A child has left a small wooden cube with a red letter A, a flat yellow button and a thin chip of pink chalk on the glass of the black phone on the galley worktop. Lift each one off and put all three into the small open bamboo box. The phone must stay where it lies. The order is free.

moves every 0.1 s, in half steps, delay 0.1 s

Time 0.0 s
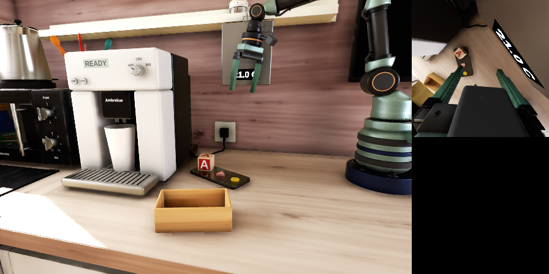C513 R534508443485599506587510549080

hold
R500508494501496501500
R500518486503490503493
R501532476504482504500
R502546466507472507488
R501554458507468510500
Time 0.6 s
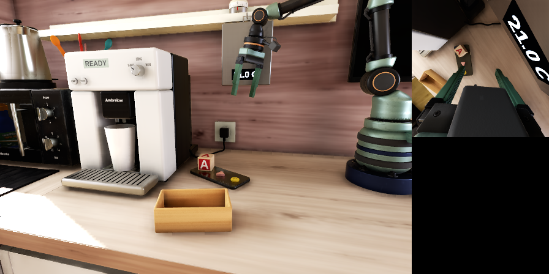C513 R534513439482598506581511557068

R500558453507466510496
R500558453507466510500
R501558455509466511495
R501558455510466510500
R500558453509466508495
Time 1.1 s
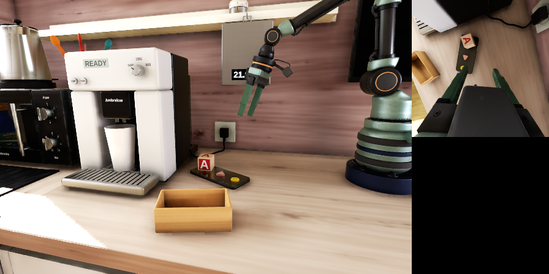C513 R535528427471595507558512581059

R500558453510466510500
R500558453510466510495
R498558452510466510500
R496560452509468511495
R493562452509468511500
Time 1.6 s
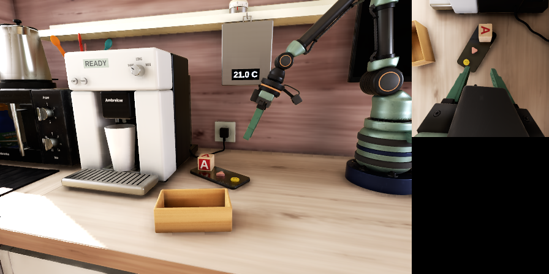C513 R534544416460592505529508595044

R490566452510466510497
R479570455510468510500
R465574459507474510500
R459562470506482508500
R463542484
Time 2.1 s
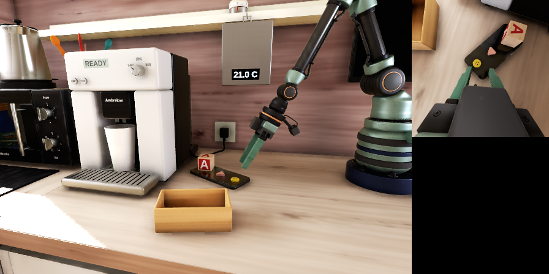C513 R529563405452588500502501600041

R473522494
R489508498500500500500
hold
hold
R500500500500500500497
R499502499
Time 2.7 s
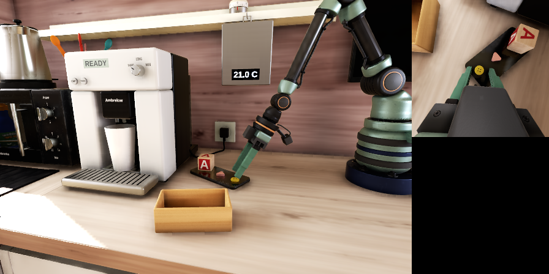C513 R524567403451587500499500600041

R497506497
R496508496
R494510497500500500497
R496510499
R499510499
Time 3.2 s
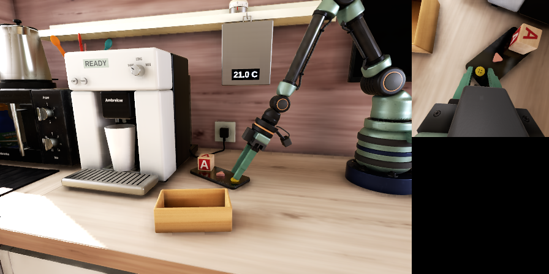C513 R524569403451587500499500600035

R499510499
R499510499
R500510500
R500512500
R500500500
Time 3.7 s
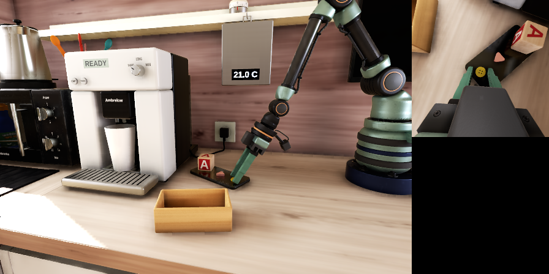C513 R523571403451587499499500600035

hold
hold
hold
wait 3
R499498501500500500496
hold
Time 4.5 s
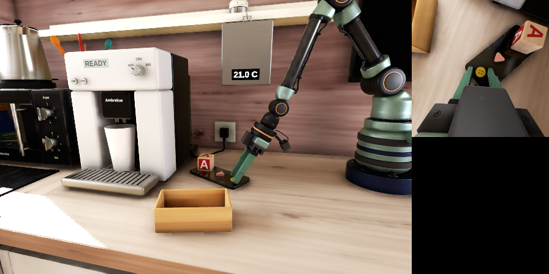C513 R523571403451587499499500600035

hold
R500500500500500500496
hold
R500500500500500500496
hold
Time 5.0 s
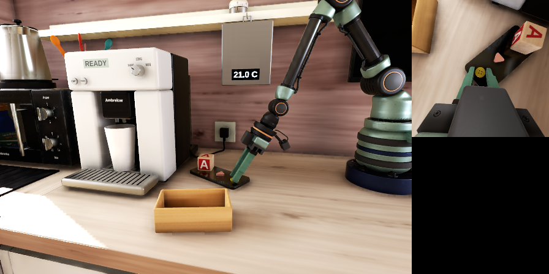C513 R523571403451587500499500600024

R500500500500500500496
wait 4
R503474497
R502448489500498500500
R492438462499492499500
R478444433499488499500
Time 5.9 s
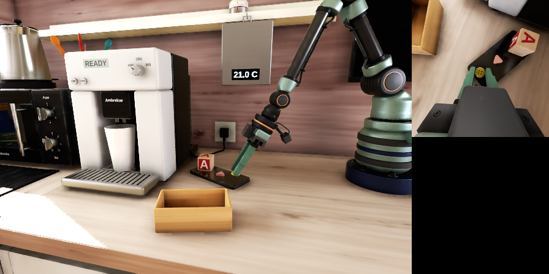C513 R523564401451587499498500600024

R464460409496486499500
R458474395496486499500
R455484390496486493500
R455488390497486486500
R458494392501488479500
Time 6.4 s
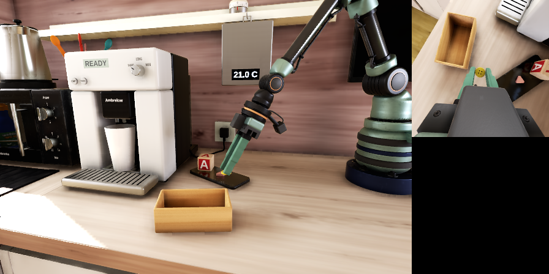C513 R513555377456589490485504599024

R460500399503490476500
R469508419504490481500
R477514443501492490500
R488510469500496497500
R497504489
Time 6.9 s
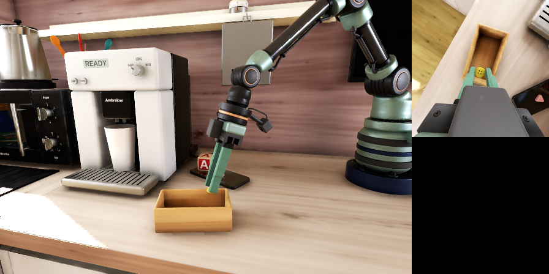C513 R504557357471595490478504597024

R501500499500500500500
hold
hold
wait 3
R501514501
R504530504
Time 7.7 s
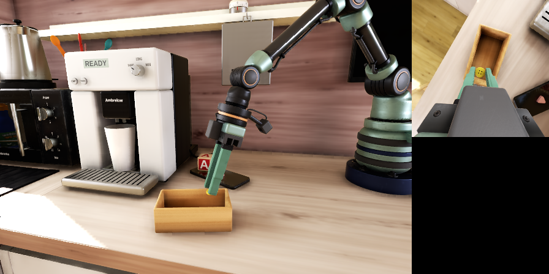C513 R504557356471595489478504597024

R504544504
R501550501
R500548500
R500538500
R500526500
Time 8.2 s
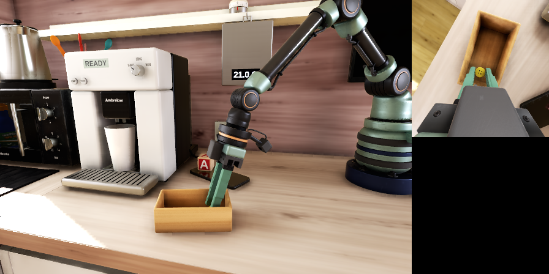C513 R505569357471595490478504597024

R500514500
R500506500
R500502500
hold
hold
R500500500499500501510
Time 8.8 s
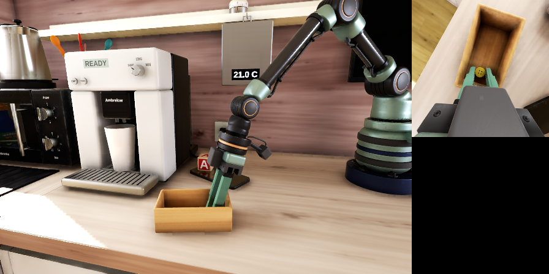C513 R505572357471595489478504597024

R500500500499500501506
hold
hold
hold
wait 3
R500476500
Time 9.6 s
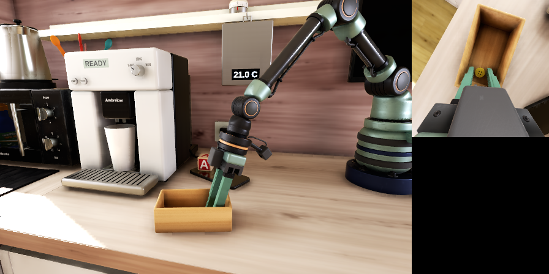C513 R505572357471595489478504597030

R500450500
R501434501
R503432508500502500500
R511446532499508504500
R519466556496512510503
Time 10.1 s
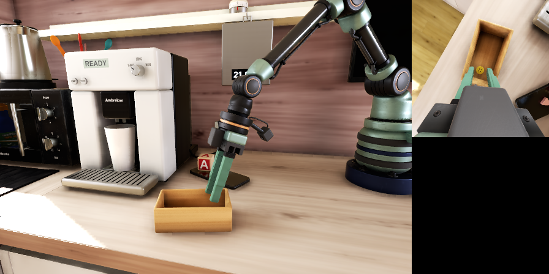C513 R505559357470595489478504598030

R525486578494518519500
R527500594492522523505
R530508602494524521500
R532512604496524516500
R533514605499524507500
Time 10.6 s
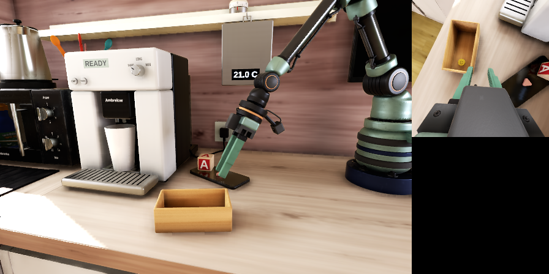C513 R512555378454588490494508599035

R531514608499526501503
R526516609499528499500
R522520605499528499500
R506528590499524499500
R488534571500518500500
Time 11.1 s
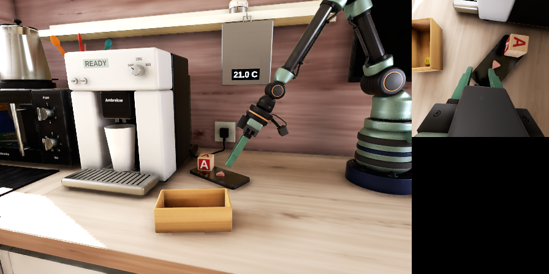C513 R519560404450586500518510598038

R475532545500510500500
R472526521
R482514508
R492504503
R499500501
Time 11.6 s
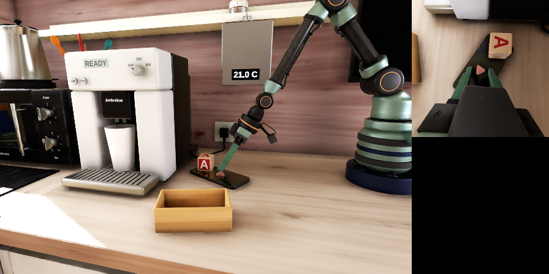C513 R514567414450587504526510596038

hold
R500502500500500500497
R494510500
R492516500500498500497
R493516502
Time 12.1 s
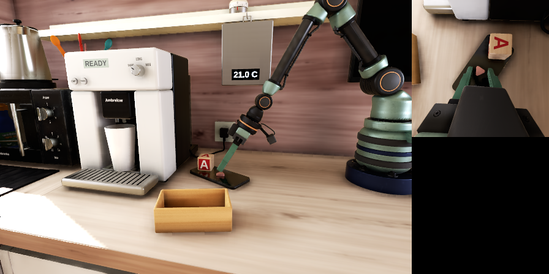C513 R514568414450587504526510596035

R494512500
R497508500
hold
R500500500
R500498500500500500496
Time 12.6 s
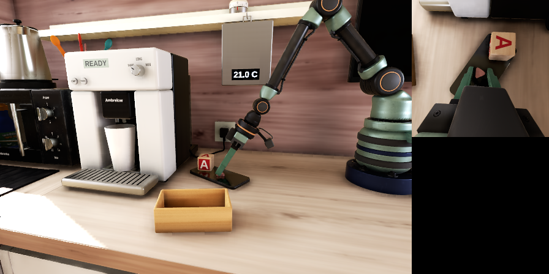C513 R513571415450587504525510596032

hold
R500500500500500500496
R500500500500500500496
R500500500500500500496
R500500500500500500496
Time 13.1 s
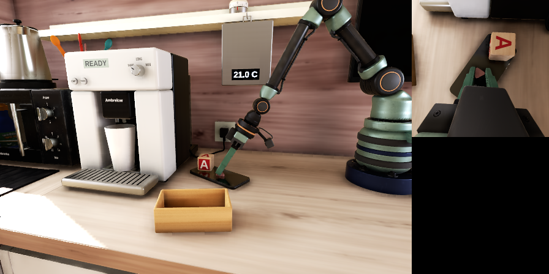C513 R513570415450587504525510596024

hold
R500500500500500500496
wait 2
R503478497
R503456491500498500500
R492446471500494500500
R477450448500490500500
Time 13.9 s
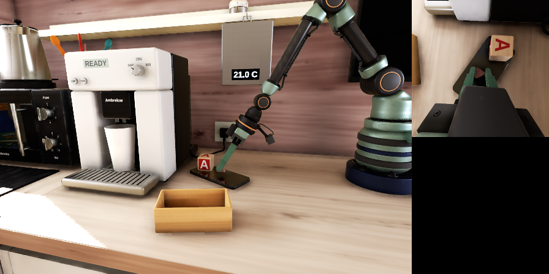C513 R513566414450587504525510596023

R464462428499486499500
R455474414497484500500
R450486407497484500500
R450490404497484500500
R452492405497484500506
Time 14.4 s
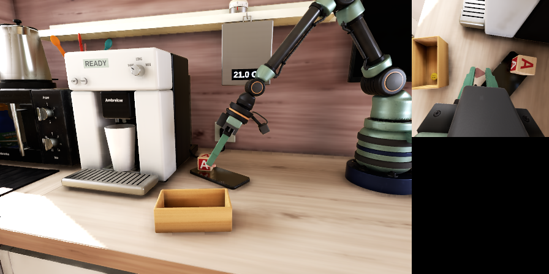C513 R503557396450587497513511599024

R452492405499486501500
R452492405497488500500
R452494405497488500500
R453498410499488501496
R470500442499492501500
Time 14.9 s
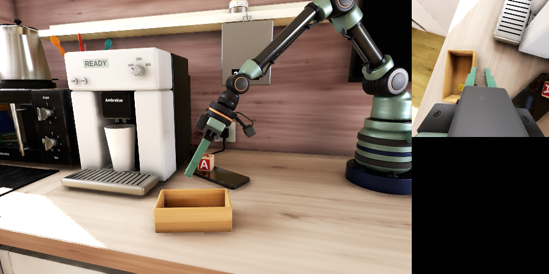C513 R490555371452587489501513599019

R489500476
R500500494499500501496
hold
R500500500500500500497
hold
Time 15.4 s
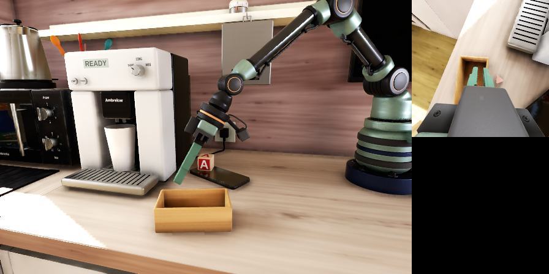C513 R486555364452587487497513599012

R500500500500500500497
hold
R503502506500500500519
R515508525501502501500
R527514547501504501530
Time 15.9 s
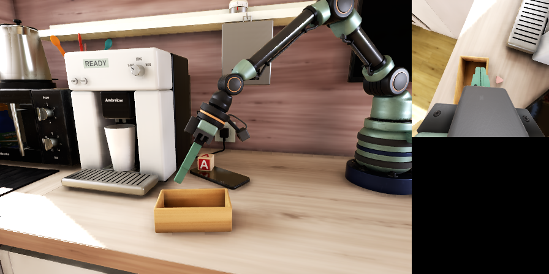C513 R486555364452587487497513599004

R538518565503506503500
R539524572503506503503
R523536552501506501500
R501548528
R488550510
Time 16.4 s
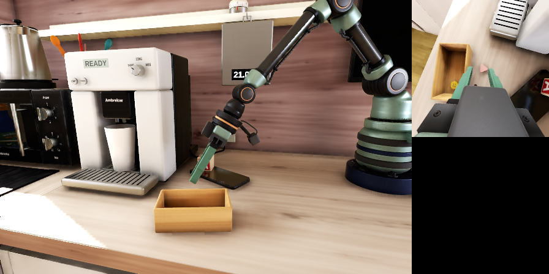C513 R494561378449586491501512599037

R486540503500500500500
R492522500
hold
hold
R500500500
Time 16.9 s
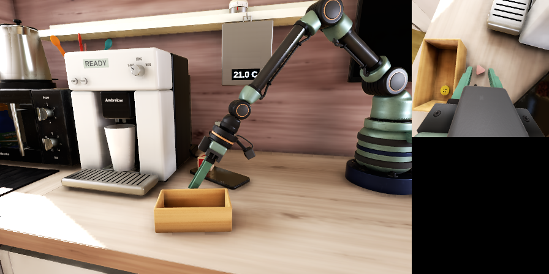C513 R492569379449586491502511599037

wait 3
R497508500500500500496
R493516499
R492516500
R494512500
R497506500
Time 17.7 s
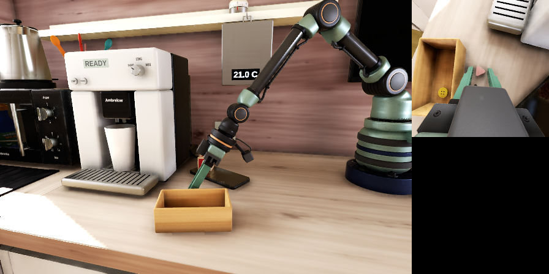C513 R491572379449586491502511599033

hold
hold
R500500500500500500496
hold
hold
R500500500500500500496
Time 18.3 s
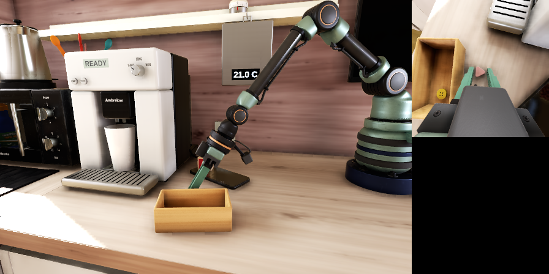C513 R490573379449586491502511599029

hold
R500500500500500500496
hold
R500504500500500500496
hold
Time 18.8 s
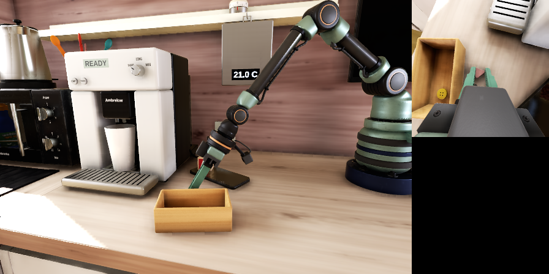C513 R490573379449586491502511599021

R501502501500500500496
hold
R501502501501500499496
hold
R500502500500500500497
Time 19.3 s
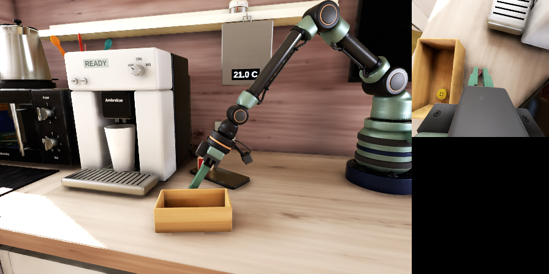C513 R490573379449586491502511599010

hold
R501504501500500500497
hold
hold
hold
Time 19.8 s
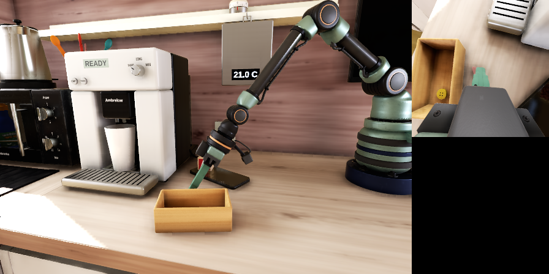C513 R490573379449585491502511599000

R501502499
R503496500
R503490500501498499535
R501488496506490500500
R500492492511480502500
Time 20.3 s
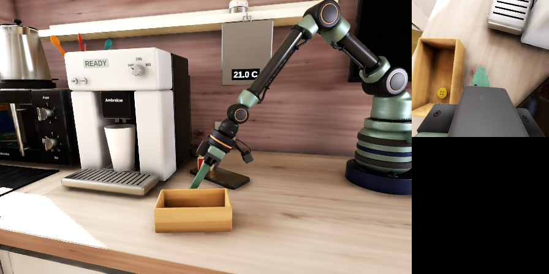C513 R491572379449586491501511599000

R500496489514472502500
R501498490514474502500
R501500493510484501500
hold
hold
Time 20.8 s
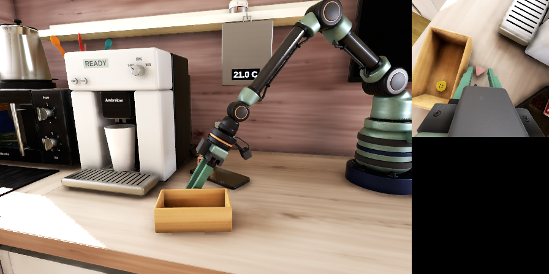C513 R491571377450586491482500598035

R500500500500500500500
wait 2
R497508500501498501500
R493516499504494501497
R492516500504494501500
R493512499503496500500
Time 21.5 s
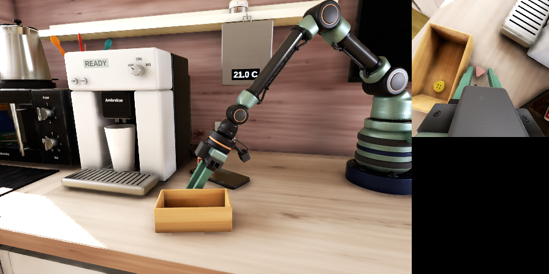C513 R490573377450586491479498598032

R497506500501498501500
hold
hold
R500500500500500500496
hold
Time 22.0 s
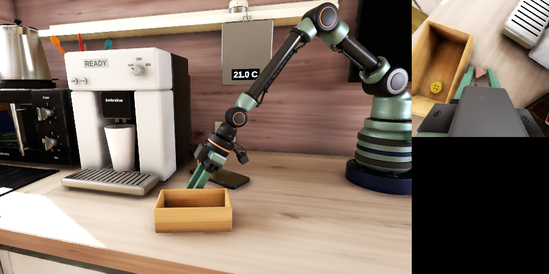C513 R490574377449586491477497597028

R500500500500500500496
hold
R500500500500500500496
hold
R500500500500500500496
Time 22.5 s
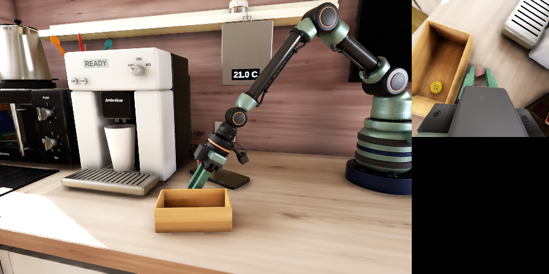C513 R490574377449586491477497597022

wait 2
R501476501
R503450503
R504428501
R508420494
R513434471499496499500
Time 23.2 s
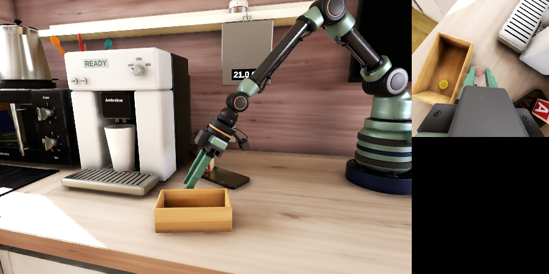C513 R490562377449586491478497597022

R517456447499494499500
R522484424497490497500
R524504413497488497500
R519516424499488499500
R514518447500492497500
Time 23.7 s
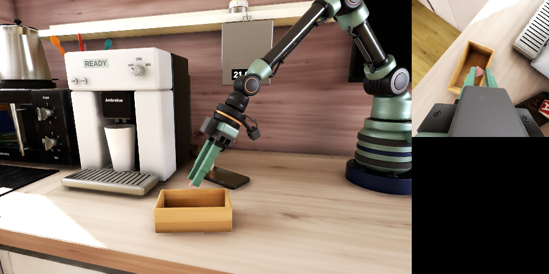C513 R495556361452586485470500595022

R508512471
R502504489500498500500
hold
hold
R500516500
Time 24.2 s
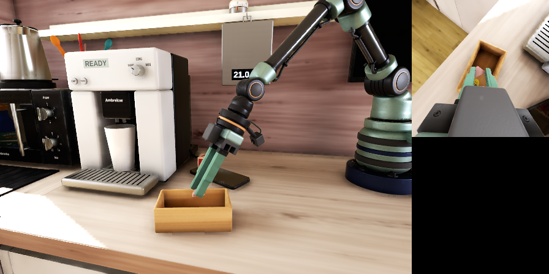C513 R496558356453587483467500594022

R500532500
R500544500
R500550500
R500546500
R500536500
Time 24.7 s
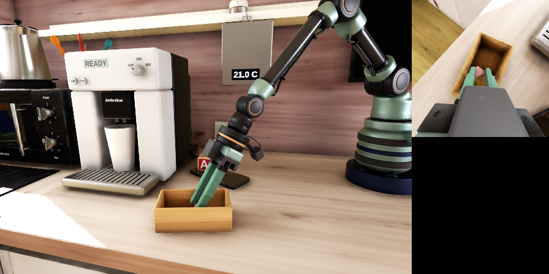C513 R497568356453587483467500594022

R500522500
R501512501
R500506500
hold
R500500500
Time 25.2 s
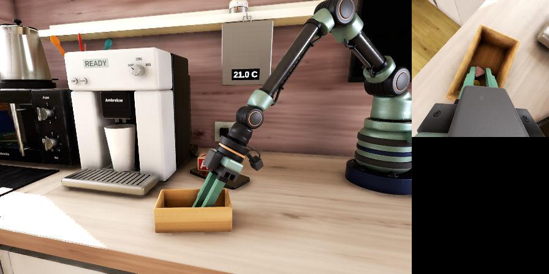C513 R497572356453587483467500594022

hold
R500500500500500500510
R500500500500500500507
hold
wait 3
R500476500
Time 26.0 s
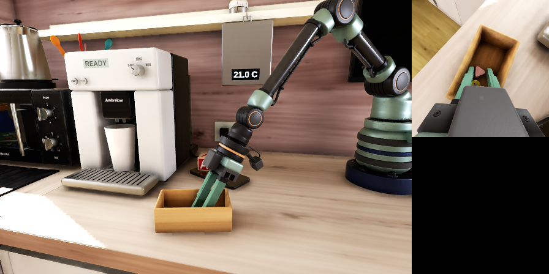C513 R497572356453587483467500594029

R500450500
R500432503
R502428510501502499505
R508438535501508493500
R516454562502512489509
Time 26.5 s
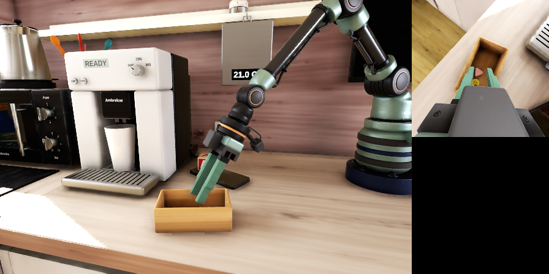C513 R497560357453587484467500594031

R521470586505516480500
R523484601506520476506
R523490607506522473500
R525494608505524474506
R525494608502524483500
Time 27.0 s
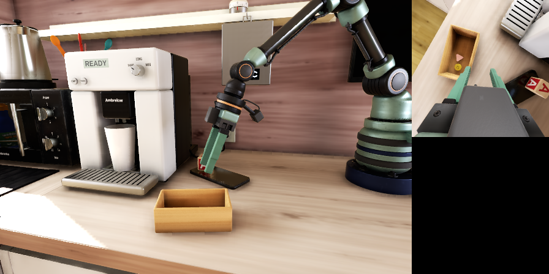C513 R502552379468594494483501598046

R525494608501524490507
R526494607500524494500
R525494608499526499506
R522498608500526500500
R518504607500526500503
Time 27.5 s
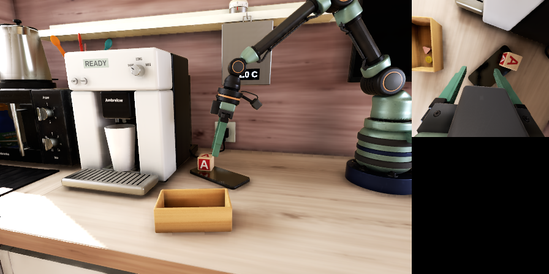C513 R509550406476597500506501600065

R503516590500522500500
R491528568500516500500
R480534542
R478532521
R485520508
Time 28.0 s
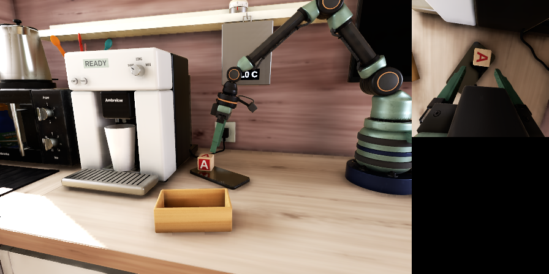C513 R509555426476597504522501598068

hold
hold
hold
R492512500500500500497
R485528502
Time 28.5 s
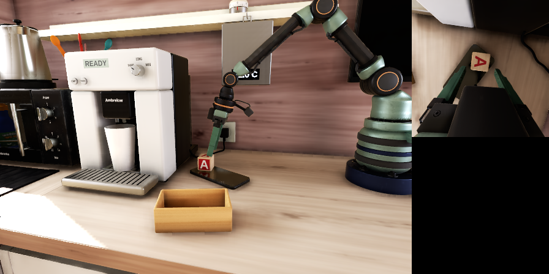C513 R507558427476597504522501598068

R479536502
R477536504500502500494
R480530503
R489520503
R494508500
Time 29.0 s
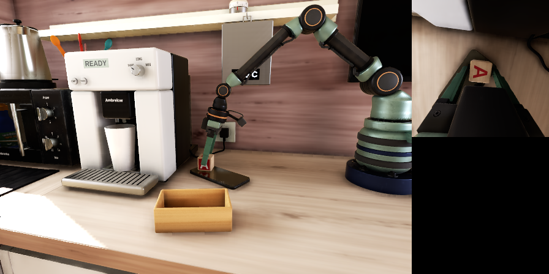C513 R502566428477597504523501597060

hold
hold
R500500500500500500493
hold
hold
R500500500500500500493
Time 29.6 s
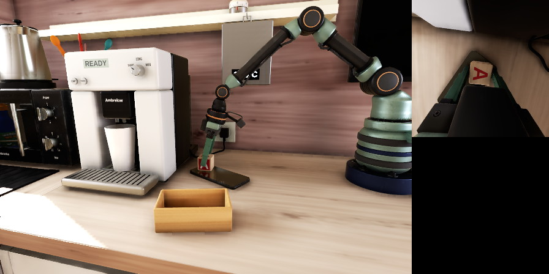C513 R502567428476597504523501597053

hold
R500500500500500500493
hold
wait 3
R504474498500498500500
R504450493501496501500
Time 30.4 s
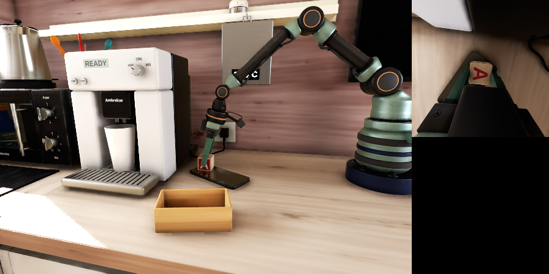C513 R502567428476597504523501597046

R502442474503486500500
R497452456504474498500
R493464446506466500500
R490476441506464500500
R489486438507462498500
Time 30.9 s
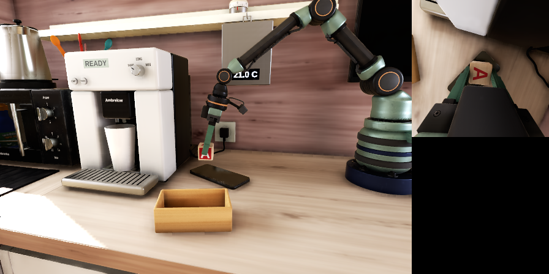C513 R501555420476597503506498600046

R488490437506462500500
R488494437506462500500
R488496437506462500500
R487496438506462500500
R488496437506464500500
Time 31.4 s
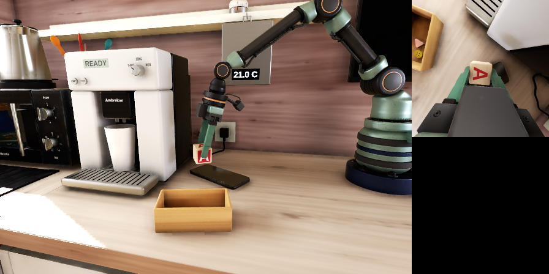C513 R498552404476597500471493595046

R488496437506464500500
R488494437507462501500
R488494437507462501500
R488496437507464501500
R487496435506464503500
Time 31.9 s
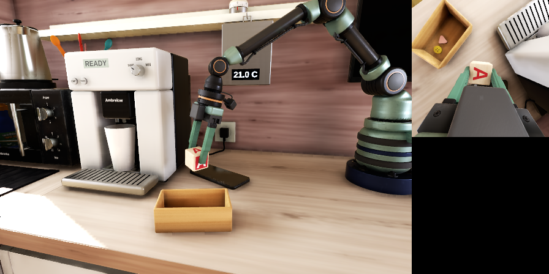C513 R495551388476597497440488579046

R487496435506462503500
R488496434507462501500
R486496433507464501500
R486500430506464503500
R488506428506466503500
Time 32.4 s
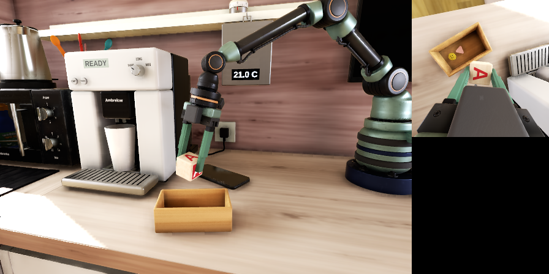C513 R491550371477597495417483554046

R488512437504474501500
R490514452501484501500
R493510472501492501500
hold
R501500499500500500500
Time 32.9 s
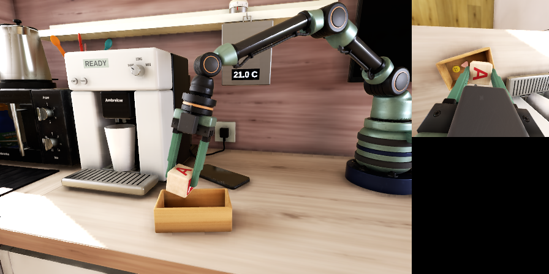C513 R489553357477597493408481535046

hold
R500502500
R500514500
R500530500
R500546500
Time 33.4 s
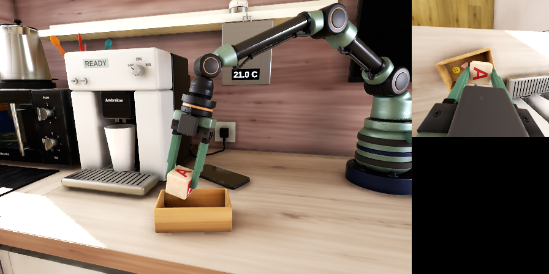C513 R489554357477597492408481535046

R500552500
R499546501
R499538501
R500524500
R500512500
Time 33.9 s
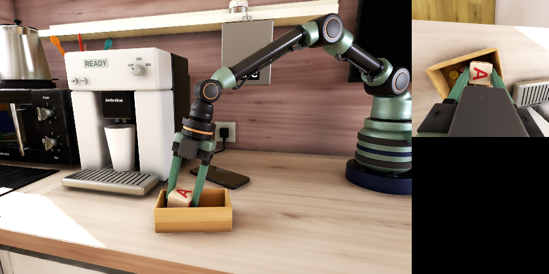C513 R489566357477597493408481535046

hold
R500502500
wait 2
R500502500500500500510
R500502500500500500507
R500502500
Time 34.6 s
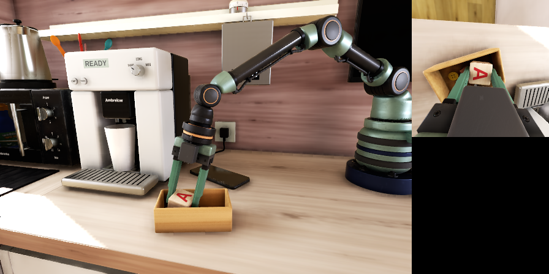C513 R489567357477597492408481535055

hold
hold
hold
R500472500
R500442500500500500518
R496416499
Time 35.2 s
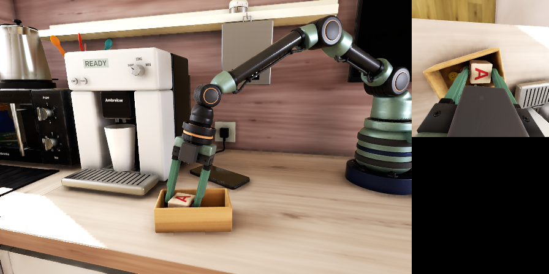C513 R489565357477597492408481535053

R493408499500500500527
R493422499
R496448499
R499476499
hold
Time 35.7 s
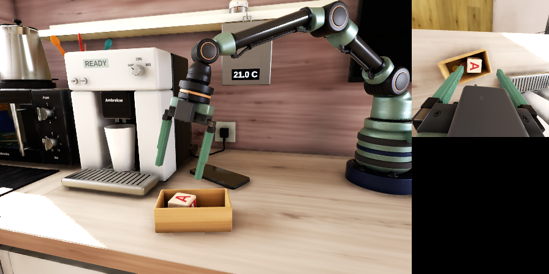C513 R487545356477597492408481535080

R500500500
hold
hold
hold
hold
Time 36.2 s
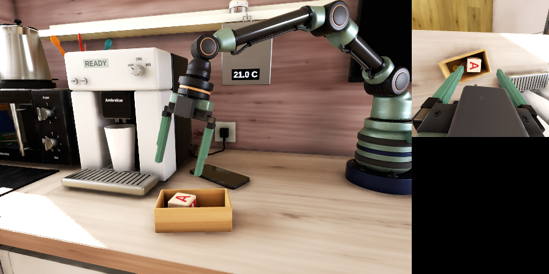C513 R487545356477597492408481535080

hold
hold
hold
hold
hold
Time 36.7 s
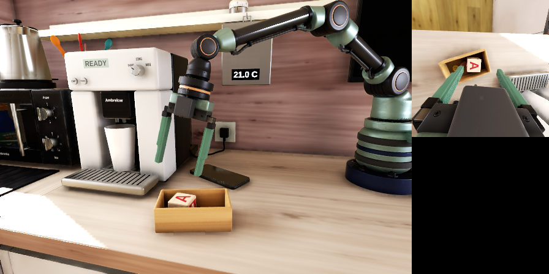C513 R487545356477597492408481535080

done
